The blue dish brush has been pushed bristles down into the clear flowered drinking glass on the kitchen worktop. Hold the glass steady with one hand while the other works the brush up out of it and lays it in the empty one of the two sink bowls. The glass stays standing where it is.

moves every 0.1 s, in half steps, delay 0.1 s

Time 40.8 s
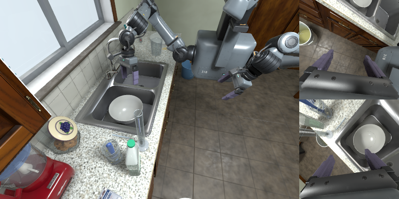C548 R472625398498597474433518572094e495563489 L591627380465590525502474597094e693575371

hold
R500498500 L500498500
R500490500e500490500 L500490500e500490500
R500482500e500480500 L500482500e500480500
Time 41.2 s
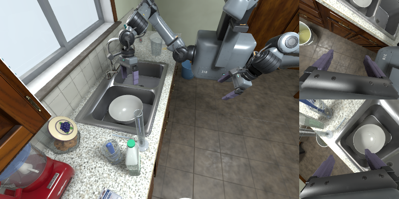C548 R472624398498597474433518572094e495562489 L591627380465590525502474596094e693574371

R500474500e500472500 L500474500e500472500
R500466500e500466500 L500466500e500466500
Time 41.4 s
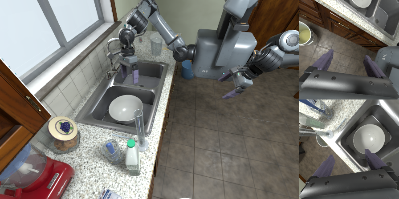C548 R472622398498597474433518572094e495559489 L591624380465590525502474597094e693571371

R500458500e500460500 L500458500e500460500
R500452500e503456500 L500452500e499456502
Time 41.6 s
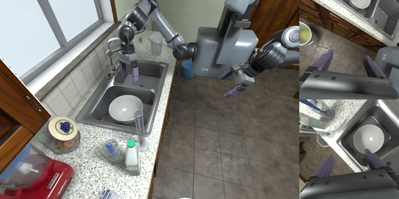C548 R472617398498597474433518572094e495554489 L591620380465590525502474596094e693566371

R500450500e504456498 L500450500e499456502
R500456500e501458498 L500456500e499458502
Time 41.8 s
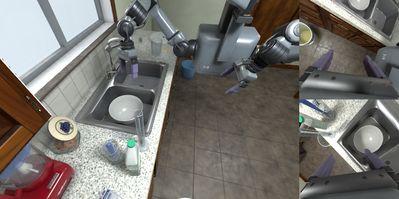C548 R472612398498597474433518572094e496549489 L591614381465590525502474596094e693561371

R500458500e501460498 L500458500e499458502
R500462500e500462500 L500462500e500460500
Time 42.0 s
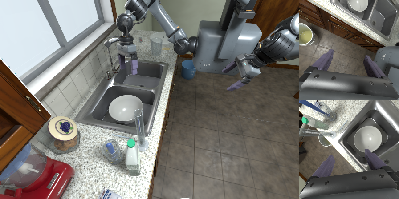C548 R472607398498597474433518572094e496544489 L591609381465590525502474597094e692556371

R500462500e500460500 L500462500e500462500
R500464500e500462500 L500462500e500462497
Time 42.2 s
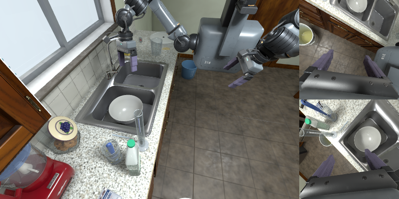C548 R472602398498597474433518572094e496540489 L591605381465590525502474597094e692552371

R500460500e500460500 L500460500e500460500
R500460500e498462499 L500462500e500460500
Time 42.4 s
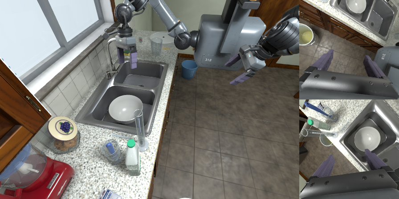C548 R472598398498597474433518572094e496536489 L591600381465590525502474596094e692548371

R500460500e500460500 L500460500e500460500
R500462500e500460500 L500460500e500460500
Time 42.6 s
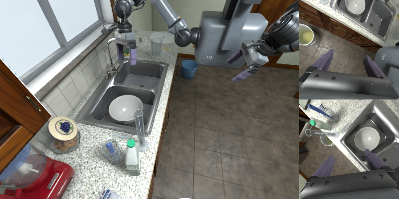C548 R472593398498597474433518572094e496531489 L591596381465590525502474597094e692543371

R500460500e500460500 L500458500e500460500
R500460500e500462500 L500462500e500462500
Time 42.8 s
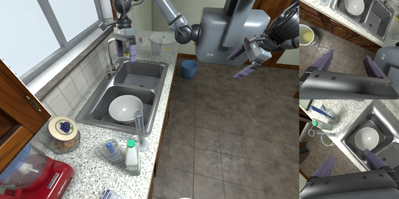C548 R472589398498597474433518572094e496527489 L591591381465590525502474597094e692539371

R500462500e500462500 L500464500e500462500
R500462500e500462500 L500462500e500462500
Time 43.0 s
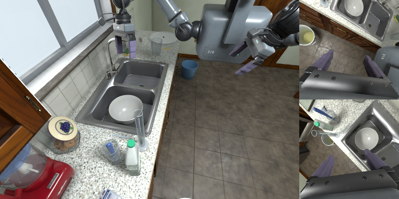C548 R472585398498597474433518572094e496522489 L591587380465590525502474596094e692534371

R500464500e500462500 L500462500e500462500
R500462500e500462500 L500462500e500462500
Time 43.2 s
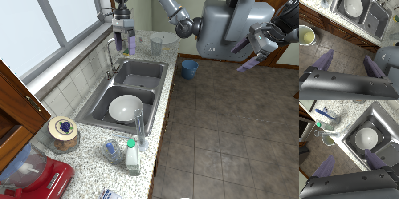C548 R472580398498597474433518572094e496518489 L591583380465590525502474597094e692530371

R500462500e500462500 L500462500e500462500
R500462500e500462500 L500462500e500462500
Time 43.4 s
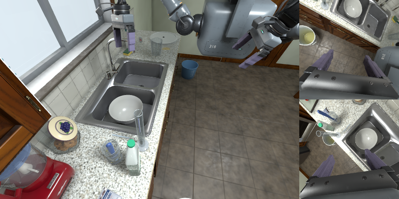C548 R472576398498597474433518572094e496514489 L591578381465590525502474597094e692526371

R500464500e497462500 L500464500e498464499
R500462500e498460499 L500462500e498462499
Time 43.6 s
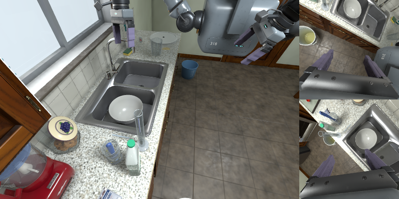C548 R472572398498597474433518572094e496510489 L591574381465590525502474597094e692522371

R500460500e500460500 L500462500e500460500
R500460500e500460500 L500460500e500460500
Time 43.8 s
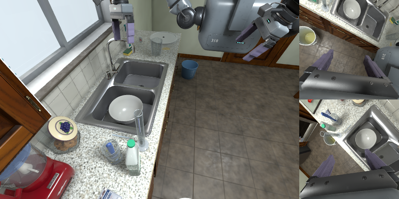C548 R472567398498597474433518572094e496505489 L591570381465590525502474596094e692517371

R500462500e497462500 L500462500e500460500
R500470500e494464501 L500468500e500464497
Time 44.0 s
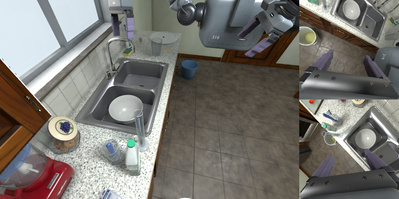C548 R471563398498597474433518572094e495501489 L591565381465590525502474597094e692513371

R500480500e496472502 L500478500e500472497
R500488500e499484502 L500488500e501484498
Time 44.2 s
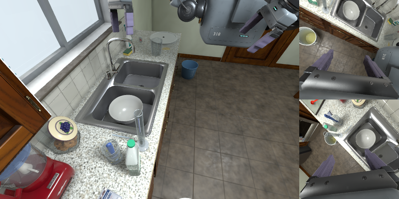C548 R472560398498597474433518572094e495497489 L591562381465590525502474597094e693509371

R500494500 L500496500
hold
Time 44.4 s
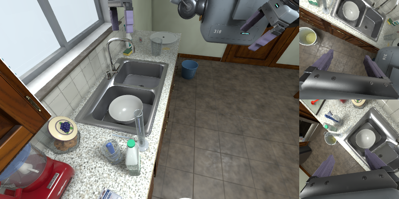C548 R472559398498597474433518572094e495497489 L591561380465590525502474597094e693509371

hold
hold
hold
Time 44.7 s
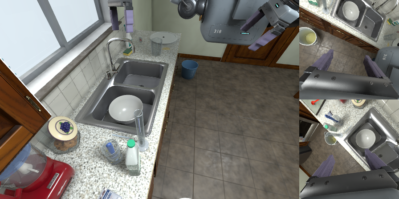C548 R472559398498597474433518572094e495497489 L591561380465590525502474597094e693509371

B502496498
B506487493
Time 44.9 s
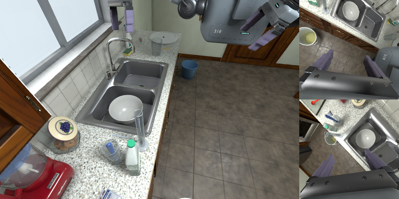C548 R471559398498597474433518572094e494497489 L590561380465590525502474596094e692509370

B512476488
B517465482
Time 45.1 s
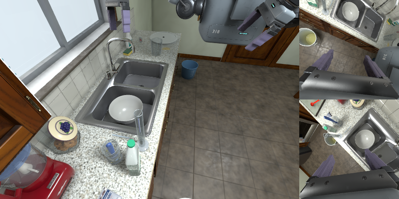C548 R465559399498597474435518573094e490497490 L584561380465590526504474596094e685509368

B521456478
B524450474
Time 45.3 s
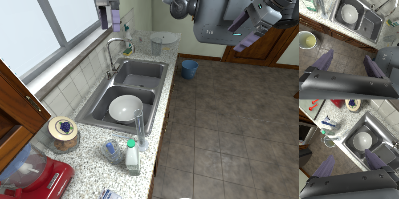C548 R452559402497597474437518576094e480497492 L570561378466590527508474596094e671509363

B527446472
B527445471
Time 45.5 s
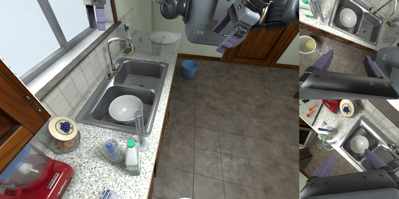C548 R436559406496597474440518578094e469497495 L554561377467590529512474596094e654509357

B526446472
B524449474
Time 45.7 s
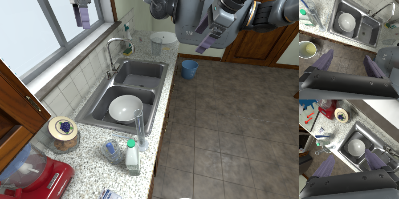C548 R421559411495597475444518581094e457497498 L536561377469590530516474595094e636509353

B522455477
B518463481
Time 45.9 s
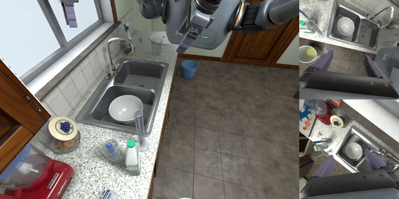C548 R407559416494597475447518583094e447497502 L522561377470590531520474595094e620509349

B513473485
B508483491
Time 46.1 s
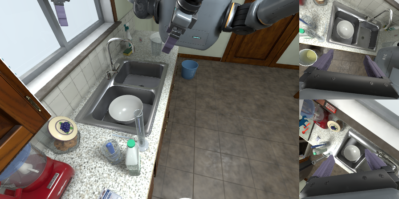C548 R399559419493597475449518584094e441497504 L512561378470590532522474594094e610509348

hold
hold
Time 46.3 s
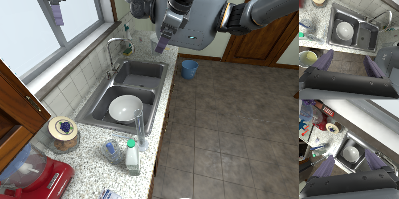C548 R397559420493597475450518584094e439497505 L510561378471590532522474594094e607509347

hold
hold
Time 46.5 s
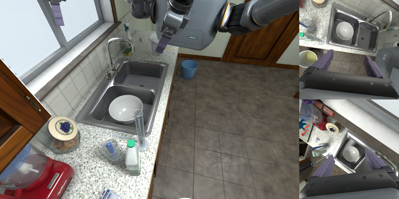C548 R398559420493597475450518584094e439497504 L511561378471590532522474594094e608509347

hold
R501502498 L498502499500500500460
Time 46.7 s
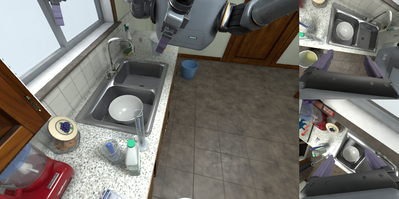C548 R398559420493597475450518584094e440497504 L511561378471590532522474594094e608509347

R503510490496496502500 L491506495499496502460
R506520477493492502500 L482514491498488503460
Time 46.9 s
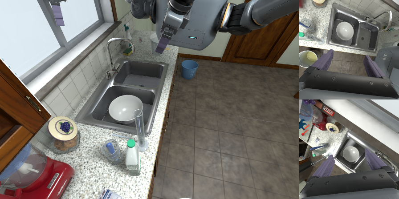C548 R398560419493596474448519583094e439498505 L510562377470590531521474594090e608509347

R513538462488486506500 L468526485495480503460
R518552445483482509500 L455534479492474504470
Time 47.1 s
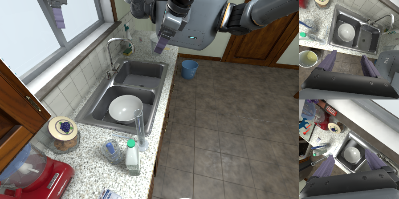C548 R399564415492595469444521580094e436501506 L506565376466590527514476596061e606510346

R523560436480478509500 L446538478492468504500
R522564433480476509500 L443540475492466507500
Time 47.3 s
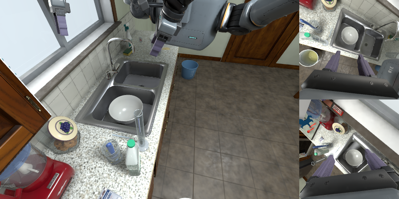C548 R401571408492592462437525573094e431506507 L500569373463591520503479598047e601511346

R524566435478478508500 L443540475491466508500
R524568437477478510500 L443540475489466507500
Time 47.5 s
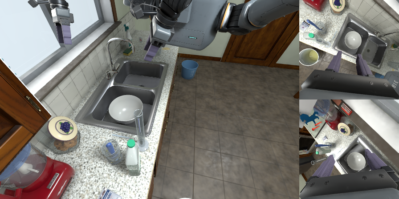C548 R404578400493589454430528565094e426512506 L494573371458590512491482598046e597512345

R526568439478476511500 L443540475491466505500
R527568440478476511500 L444540474492466507500
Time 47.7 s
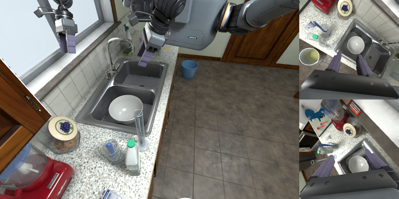C548 R407586394494584446423530556094e421519505 L488578368456589504479486597046e591513345

R526570442477476510500 L443540472491466508500
R528572443478476508500 L444540474489466507500e439502513
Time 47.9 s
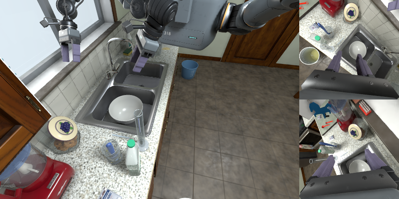C548 R410593387496579439417532546094e417526504 L481583365453588495467488593046e584514345

R528572443480478509500 L446540472491466505500
R528572446478478511500 L448540472491466505500
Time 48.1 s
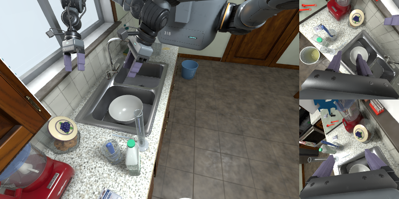C548 R413601381499574433412532536094e413535501 L475587362453587486455490589046e577514347

R527568450478478511500 L454540471491468505500
R526566454480478509500 L458540472491470508500
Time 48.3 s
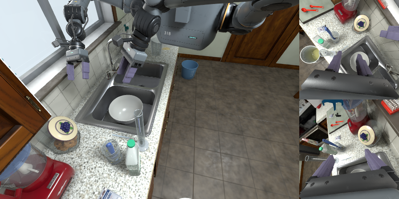C548 R416609375502568427408531526094e410546499 L470592359454586477444492583046e569516349

R526568454481478508500e496660489 L460542470491468508500
R527572453480478509500e510656487 L459544468491468505500
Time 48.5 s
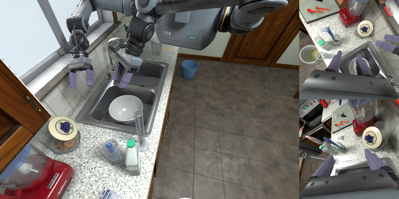C548 R419617370507563423406529516094e409564498 L465596355454583469435493576046e563519351

R531572451477478510500 L462548464491468505500
R532576454478478508500 L466550463491466505500
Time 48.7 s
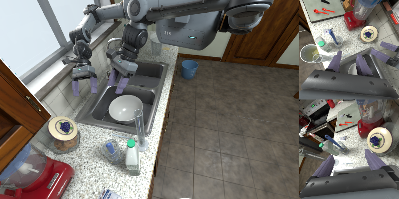C548 R423625365512557418404527505094e411579496 L461602351457581461426494567046e556522353

R531576455480476509500 L473552460491466505500
R531576455478476511500 L477552459489466507500
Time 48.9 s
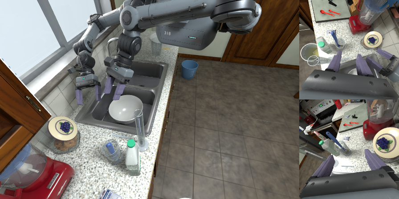C548 R426633359518551416403523494094e414590493 L458608347462579453418495557046e549526356

R529576457478478511500 L485554458489466507500
R531574458480478509500e525562459 L492556455492466507500
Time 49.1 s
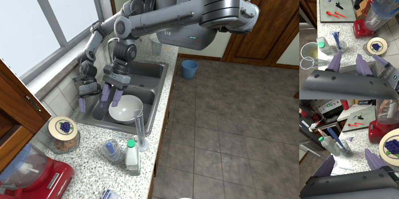C548 R430642354523544413403518483094e417599489 L456614342466576445412494546046e543531359

R531574458480478509500 L499556453492466507500
R529574457477478510500 L503554454491466505500
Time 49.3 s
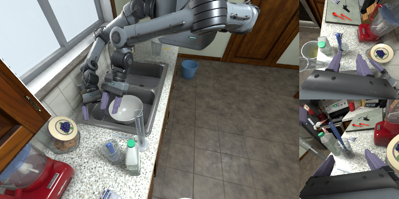C548 R433650349529538412404513474094e420605484 L456620337472574439406493534046e539537362

R531574461480478509500 L509552456491468505500
R528570461481478508500 L511550457491470505500
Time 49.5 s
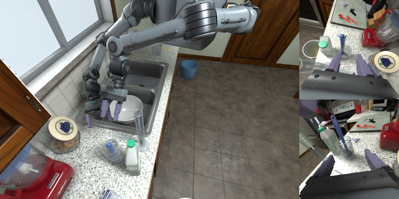C548 R437658345536532412407507464094e424611477 L457626332479571433403492523046e535543364

R522554469484482508500 L509538466493476505500
R515536481491490505500 L507526478495484503500e490536510
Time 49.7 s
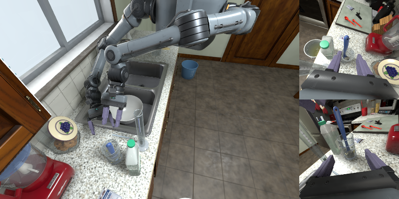C548 R440665341542527413410502457094e426614470 L458630328484569430401491513046e532548366

R506520489496496502500 L507514488497490500500e499528502
R502508497499498502500
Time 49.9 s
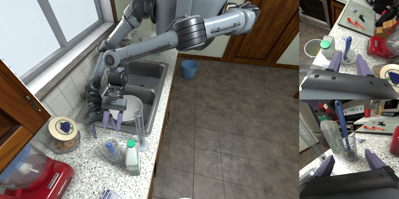C548 R441667340543526414411500455094e427615468 L459632327487568428401491509046e532552367

hold
hold
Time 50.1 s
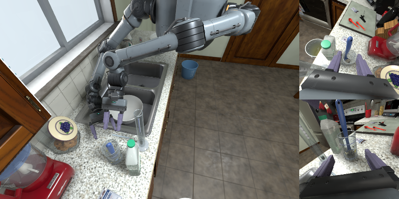C548 R441667340544526414411500455094e427615468 L459632326487568428401491509046e532552367

R500500500
hold
hold
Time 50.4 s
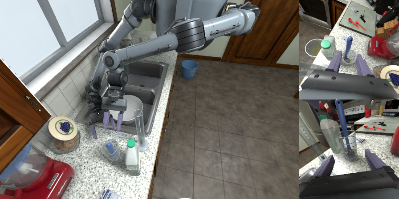C548 R441667340543526414411500455094e427615468 L459632327487568428401491509046e532552367

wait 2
R504504488 L501506493
R514510473 L498514486
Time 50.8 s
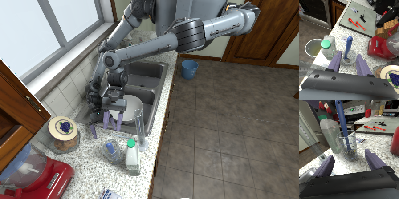C548 R441667340543526414411500455094e427615467 L459632326487568428401491509046e532552366

R526516452 L498526473
R534522438 L496536466e506542489
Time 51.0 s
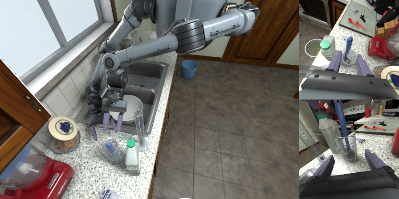C548 R443669336543526414411500455094e429617462 L458634324487568428401491509046e532555366

R536522432 L494538462e510554487
R534520435 L496538461e509550492
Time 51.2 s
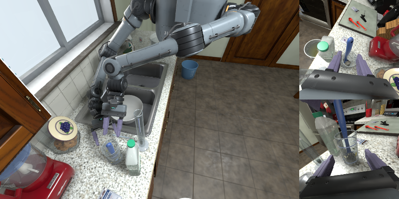C548 R447671328544526414411500455094e433619454 L458639320487568428401491509046e533561365

R528516446 L495534465e508538493
R522512456500500500466 L495528471e506536499
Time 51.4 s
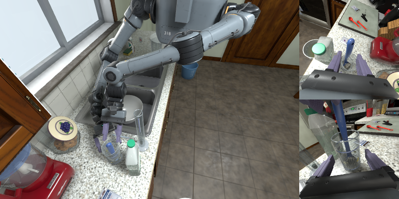C548 R451673321544526414411500455094e436619447 L457643316488568428401491509046e533565365

R514510470 L496524476e504530501
R507506482 L495520481499500502460e504526501
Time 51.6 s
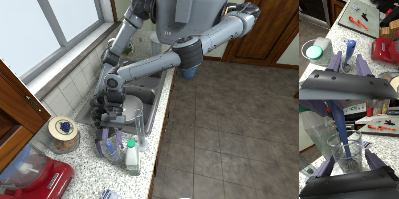C548 R453675317544525414411500455094e438619442 L457646313488569428401491509046e534569365

L496514486499502502460e507516495
L497510490500502500460e505512497
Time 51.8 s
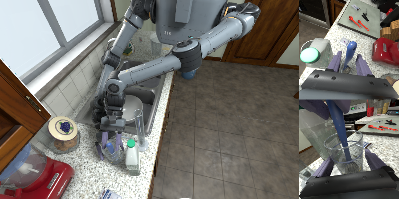C548 R453675315544526414411500455094e439619441 L456648311487568428401491509046e534571365

R500500500 L499504494500500500500
L498500499500498500460
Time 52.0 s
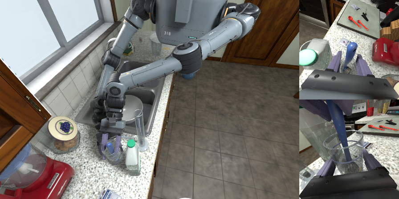C548 R453675315544526414411500455078e439619441 L456649310487568428401491509036e534572365

L500500500500500500471
hold
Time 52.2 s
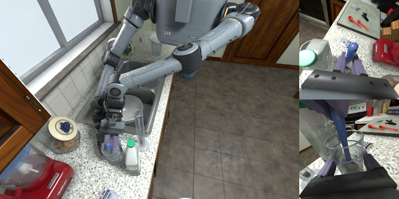C548 R453675315544526414411500455077e439619441 L456649310487568428401491509022e534572366

hold
hold
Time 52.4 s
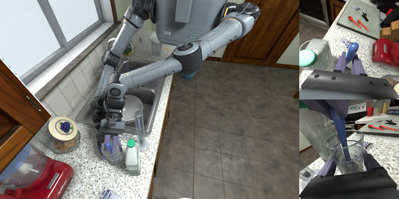C548 R454675315544526414411500455077e439619441 L456649310487568428401490509022e534572365

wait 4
R501498498
hold
hold
L502496501
L502488501
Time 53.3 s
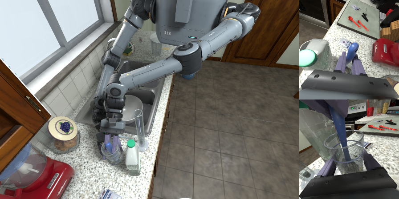C548 R454675315544526414411500455077e439619441 L456648310487568428401490509022e535572365

L500474500e508492486
L498460499
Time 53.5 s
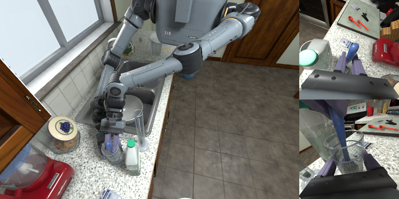C548 R454675315544526414411500455077e439619441 L456646310487568428401491509021e535571364

L498448499
L498436499
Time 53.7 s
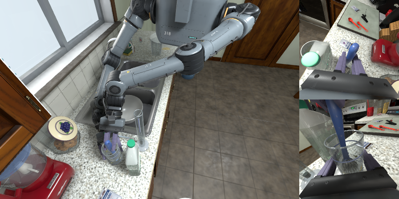C548 R454675315544526414411500455077e439619441 L456642310487568428401491509021e536568362

L500430497
L500428500
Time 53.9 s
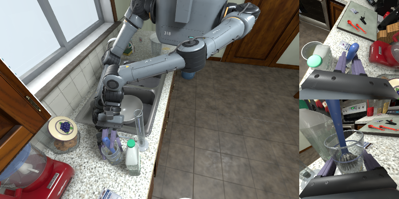C548 R454675315544526414411500455077e439619441 L456634310487568428401491509021e537564361

L499428502
L498428499
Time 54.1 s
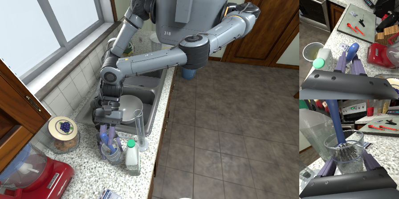C548 R454675315544526414411500455077e439619441 L456626310487568428401491509021e537560360

L500430497
L500436500
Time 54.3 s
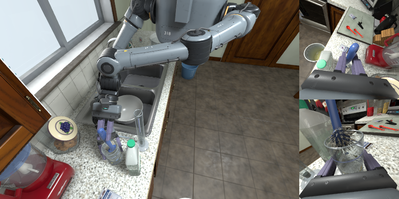C548 R454675315544526414411500455077e439619441 L456618310487568428401491509021e537555360

L500452500e502466504
L500470500
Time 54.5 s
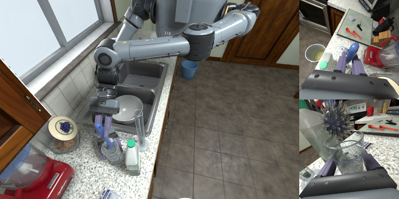C548 R454675315544526414411500455077e439619441 L456612310487568428401491509021e537552360

L500484500
hold
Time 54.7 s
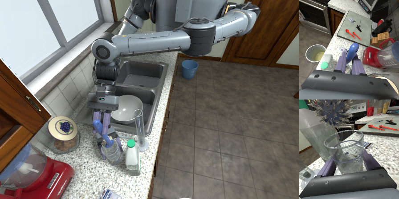C548 R454675315544526414411500455077e439619441 L456609310487568428401491509021e537550360

hold
hold
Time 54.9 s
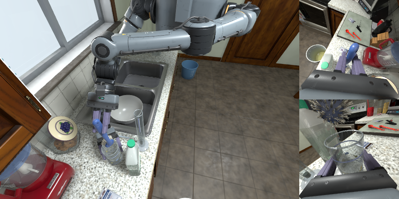C548 R454675315544526414411500455077e439619441 L456609310487568428401491509021e537550360

R500500500500500500518 L504498508502498501500
L511494519503498502500
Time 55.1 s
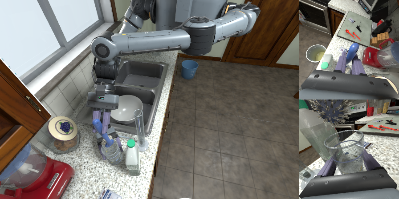C548 R454675315544526414411500455077e439619441 L457609311487569428401490509021e537550360

L517488534505498504500e512480489
R500500500 L523484549508496503500e508450499
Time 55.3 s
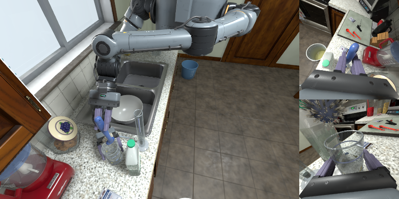C548 R454675315544526414411500455094e439619441 L458607314486569429401489508021e539548358

L528486558509494502500e508430509
R499500502 L534488560510494503500e508430509
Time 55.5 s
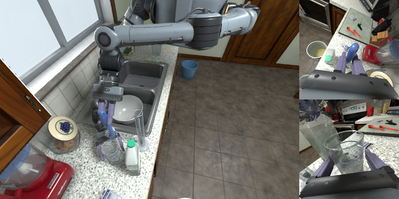C548 R454675315544526414411500455094e439619441 L461606321487571431401487506021e540541359

R495498509 L537490560510492503500e513436510
R492494519 L535494559510492503500e511444512
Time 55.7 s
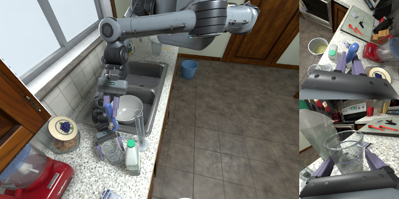C548 R453675316544526414411500455094e438619442 L465604327487574434401485503021e542533360

R483492535 L534498563510494503500e511456509
R477486545 L534502563510494503500e510460510
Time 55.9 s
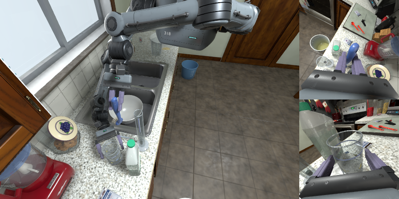C548 R452674319544526414411500455094e436619446 L469604334487576436401484500021e543528361

R474478551502498501500 L534508560510494503500e509458515
R477470548503494502500 L534514557510494503500e506460518
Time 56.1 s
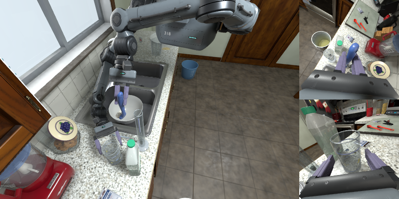C548 R449672325544527414411500454094e433619453 L473605341488578438402482497021e544524362

R483452538506488505500 L535524556510494503500e505464519
R492434527509482507500 L533532552510494503500e501468521
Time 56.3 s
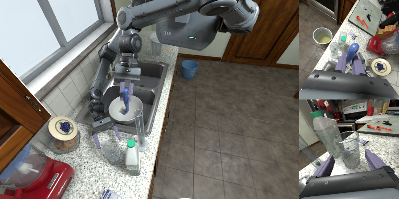C548 R447667330547530417413499451094e428615457 L477608348488580441402481494021e545520364

R498420516511476509500 L531540545510494503500e499480514
R503412512514474511500 L530548539509494505500e497502500
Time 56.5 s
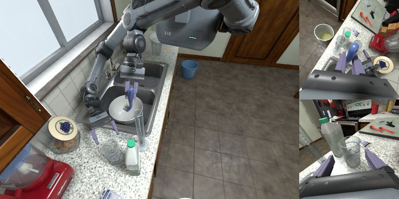C548 R447658332553535422418498443094e423609457 L480612353488582444402480491021e545517366

R507410511514474511500 L526554531508494503500
R510412510514472511500 L524558524509494502500
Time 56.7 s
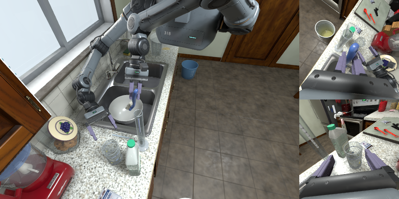C548 R447648333558541430423498436094e418602456 L483618356488583446403478488021e544519365

R512416507514474511500 L521560519510496503500
R515422507514476508500 L516556512509496505500
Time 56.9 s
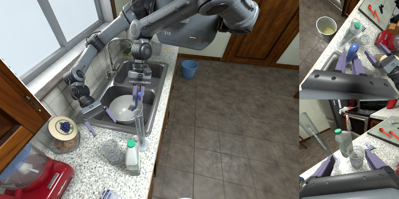C548 R448639334562547438430498429094e415596452 L486625358488585449404478486021e544523363

R515442507511482506500 L512544507506496502500
R510462503506488505500 L508528503504498501500
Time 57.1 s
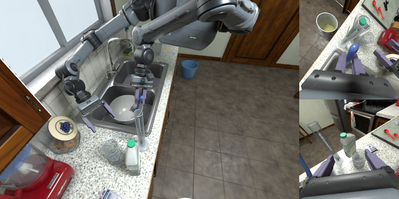C548 R450632335565551444435500424094e414591448 L487630359488586450404477484021e543526361

R507482501503492502500 L503512502
L500504500
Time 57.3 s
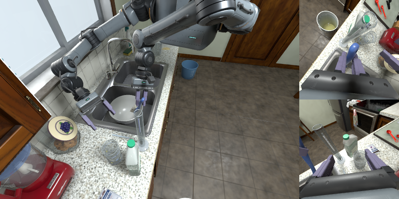C548 R451629335566553447438500422094e414589447 L487632360488586451404477483021e543527361

hold
hold
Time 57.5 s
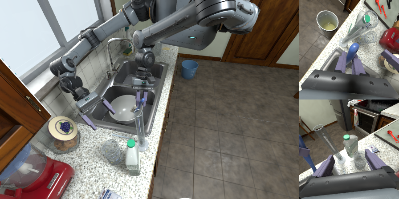C548 R451629335567553447438500422094e414589446 L487632360488587451404477483021e543528361

B499500500
B494498497
B484494490
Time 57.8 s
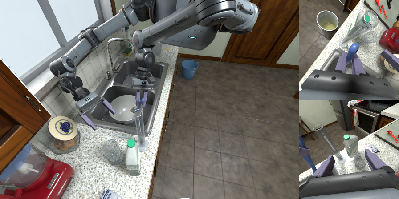C548 R451629335567553447438500422094e414589448 L487632360488586451404477483021e543528362

B472489483
B462484477
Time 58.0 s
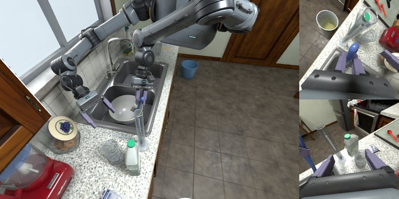C548 R449629342566553446436500423094e414589457 L486632365487586452404477485021e541528368

B454481473
B447479469
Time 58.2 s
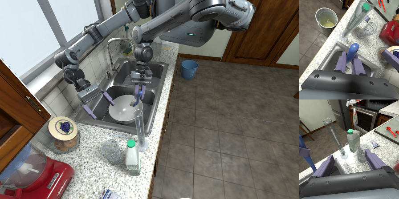C548 R445629356563553444433500425094e415589474 L483632378485587452403477489021e538528379

B443478466
B442478465
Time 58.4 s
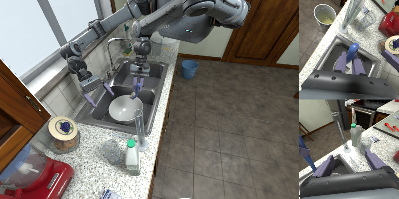C548 R440629380560553440429500430094e417589495 L479632400482587453403477495021e535528394

B443478466
B446479468
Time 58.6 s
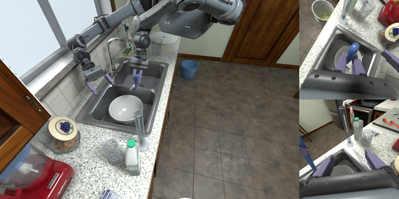C548 R438629395557553437426500433094e421589516 L478632413480587454403477499021e533528408

B451481471
B459484476
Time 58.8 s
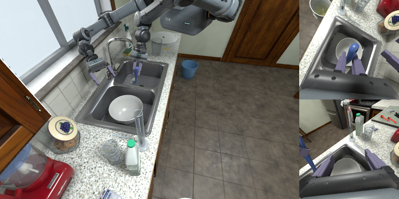C548 R436630413554553434423500437094e425589534 L477632430478587455403477504021e532528421

B468487481
B479491487
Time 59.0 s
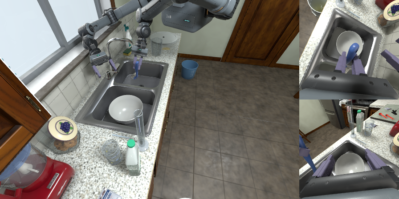C548 R436630427552553432421500439094e428589546 L477632441476587456403477507021e531528430

B490496494
hold
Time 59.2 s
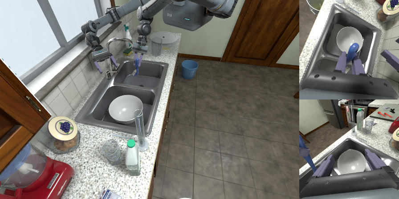C548 R435630433550553432419500441094e429589550 L477632447475587456403477509021e531528433

hold
hold
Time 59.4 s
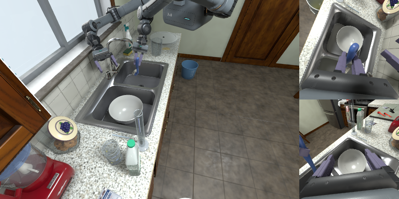C548 R435629432550553432420500441094e429589550 L477632446475586456403477509021e531528433

hold
hold
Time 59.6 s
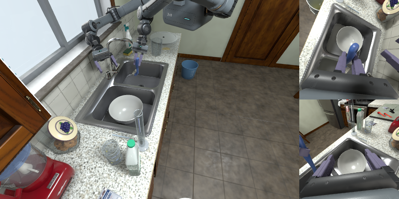C548 R435629433550553432420500441094e429589550 L477632446475587456403477509021e531528433

L503514505504498501500
L507532511512494502500
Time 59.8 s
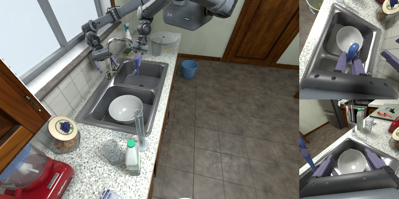C548 R435629433550553432420500441094e429589550 L477632447475587457403477509021e531528432

L512554520517490504500
L515574530525486504500
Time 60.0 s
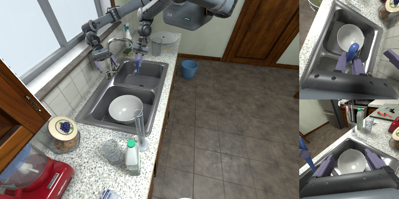C548 R435629433550553432420500441094e429589550 L478639449476589462403475503021e531533430

L514586540527484504500
L512588543529484505500e499564479
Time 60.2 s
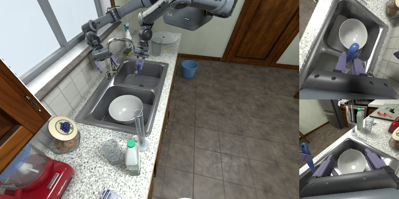C548 R435629433550553432420500441094e429589550 L480646452477592468404474496021e531540427

L508588547531484506500
L504584549531484506500
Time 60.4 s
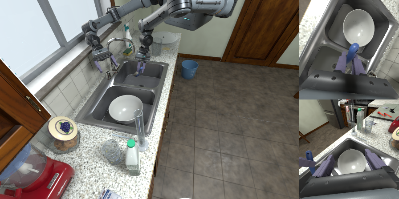C548 R435630433550553432420500441094e429589550 L481656457476594477405473487021e531548425

L500584554532484505500
L496582556532484505500
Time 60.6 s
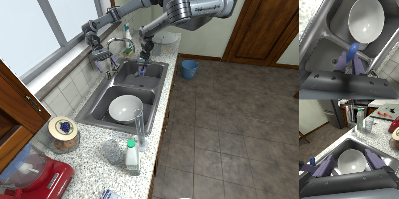C548 R435629433550553432420500441094e429589550 L481666463475596487406473478021e532557423

L494580556531482506500e511576493
L492580558531482506500e513582500
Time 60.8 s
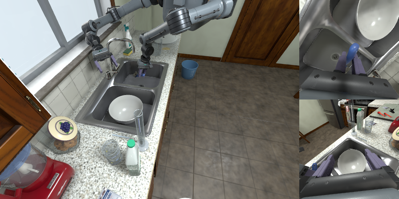C548 R435629433550553432420500441094e429589550 L480675469474597497409474468021e533566422

L490578561531484506500e527600496
L488578560531484506500e532606502
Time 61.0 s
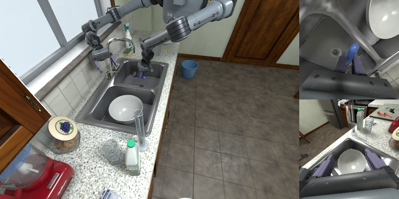C548 R435629433550553432420500441094e429589550 L479684476472596506412477459021e535577422

L488578557531484506500e528594512
L484576559531484506500e523582523
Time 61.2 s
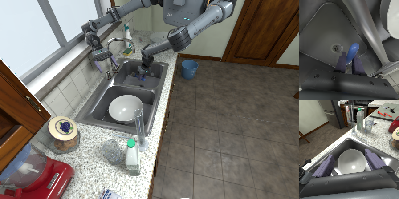C548 R435629433550553432420500441094e429589550 L478693482469594515415480451021e538587424

L484574556529484505500e522578530
L485570554529484505500e531584535
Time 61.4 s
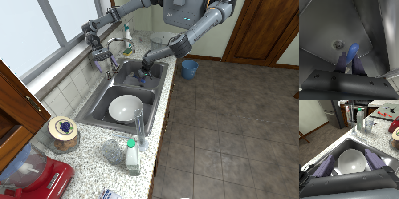C548 R435630433550553432420500441094e429589550 L476702489466591523419484443021e541596427

L486566550528486507500e538584538
L488564541523488506500e532572543
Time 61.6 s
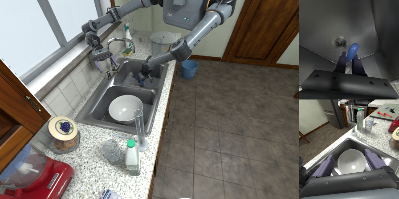C548 R435629433550553432420500441094e429589550 L475710495463588531423490437021e545606432

L488562534519488505500e526562551
L489562527517490504500e526560557
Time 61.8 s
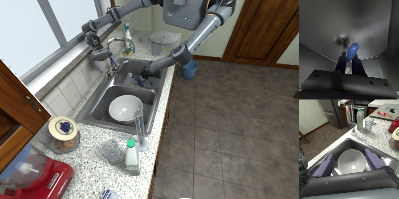C548 R435630433550553432420500441094e429589550 L473717499460584536426494433021e547613438

L495558516e519546556
L498550506503498502500e507530552
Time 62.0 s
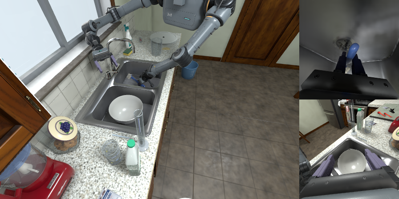C548 R435630433550553432420500441094e429589550 L473725502458582540428497430021e550618444

L496532502e500516538
L500520500e498508522
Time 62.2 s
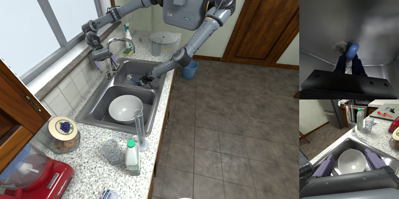C548 R435629433550553432420500441094e429589550 L472730502457581540429497430021e550620449

Le498504509
hold
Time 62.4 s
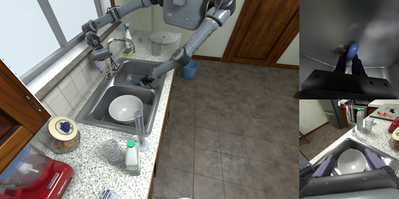C548 R435630433550553432420500441094e429589550 L472731502457581540429497430021e550621450

hold
L498500499
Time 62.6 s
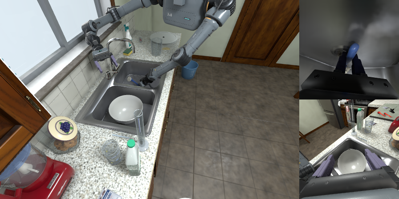C548 R435629433550553432420500441094e429589550 L472731502457581540429497430021e550620450

hold
L500500500500500500527
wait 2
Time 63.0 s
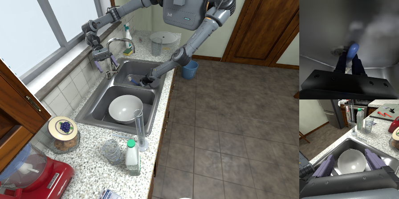C548 R435629433550553432420500441094e429589550 L472731502457581540429497430021e549620450

hold
hold
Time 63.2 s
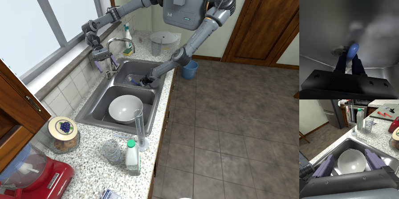C548 R435629433550553432420500441094e429589550 L472731502457581540429497430035e549620450

hold
hold
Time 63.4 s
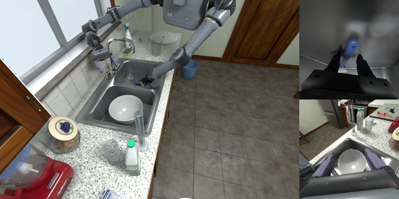C548 R435629433550553432420500441094e429589550 L472731502457581540429497430048e549620450

hold
L500498500
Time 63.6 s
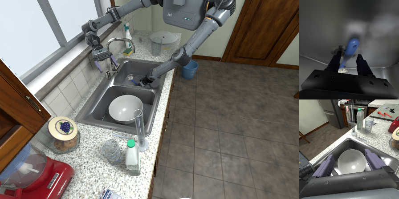C548 R435629433550553432420500441094e429589550 L472731502457581540429497430048e550620450

L500490500
L500476500
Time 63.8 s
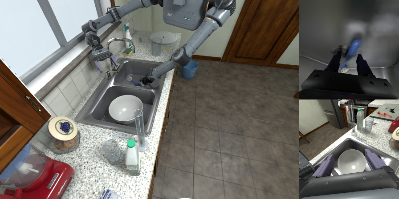C548 R435630433550553432420500441094e429589550 L472730502457581540429497430048e550620449

L500454500
L498432499
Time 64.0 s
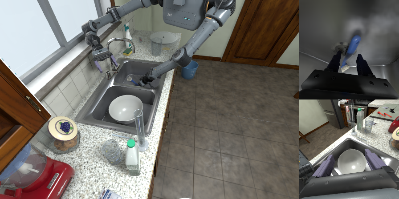C548 R435630433550553432420500441094e429589550 L472725502457581540429497430048e550618444

L498416499
L500406500e498458435
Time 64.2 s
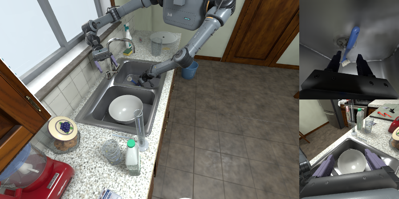C548 R435629433550553432420500441094e429589550 L472716502457581539429496430048e550615437

L502400501e495454439
L500398500e496454448
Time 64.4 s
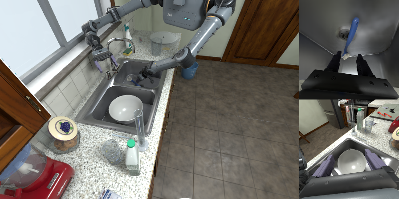C548 R435630433550553432420500441094e429589550 L472705502457581539429496430048e550609430

L499398502e495454455
L499398502e494456462
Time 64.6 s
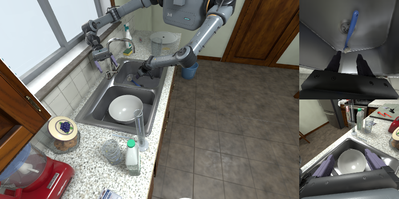C548 R435629433550553432420500441094e429589550 L472693502457581540429496430048e550604424

L500402500e493456467
L500410500e493458474
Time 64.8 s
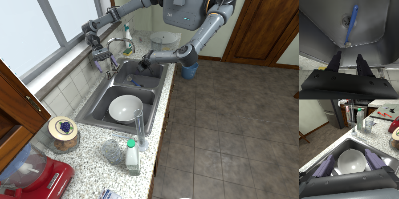C548 R435629433550553432420500441094e429589550 L472682502457581540429496430048e549599420

L500434500e494470482
L499458502e495480491
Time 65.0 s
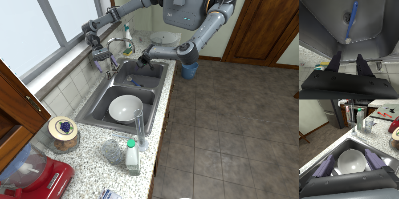C548 R435629433550553432420500441094e429589550 L472674502457581540429496430048e548596418

L499480502
hold
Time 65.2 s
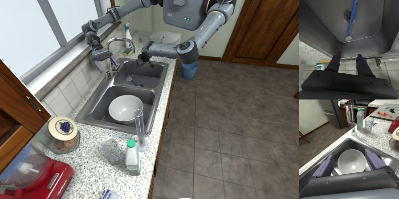C548 R435629433550553432420500441094e429589550 L472671502457581540429497430048e548594418

hold
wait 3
L497500500
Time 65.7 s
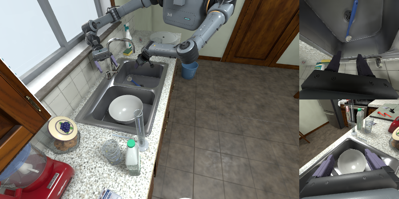C548 R435629433550553432420500441094e429589550 L472671502457581540429497430048e548594418

hold
L500500500
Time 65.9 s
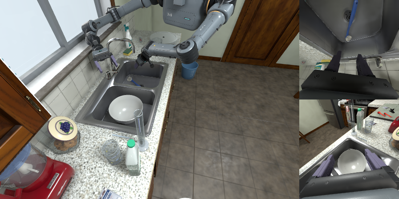C548 R435629433550553432420500441094e429589550 L472671502457581540429497430048e548594418

hold
hold
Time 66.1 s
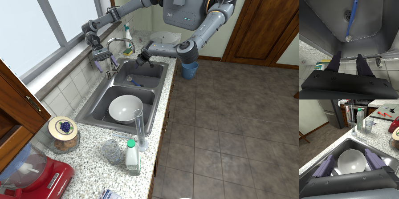C548 R435629433550553432420500441094e429589550 L472671502457581540429497430048e548594418

hold
hold
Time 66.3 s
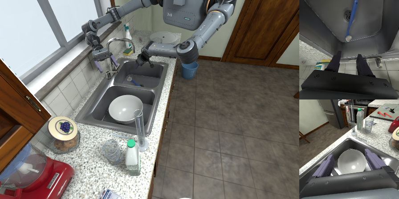C548 R435629433550553432420500441094e429589550 L472671502457581540429497430048e548594418

hold
hold
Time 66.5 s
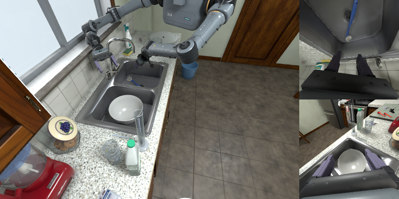C548 R435629433550553432420500441094e429589550 L472671502457581540429497430048e548594418

hold
hold
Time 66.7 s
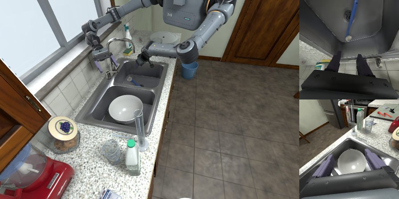C548 R435629433550553432420500441094e429589550 L472671502457581540429497430048e548594418

done
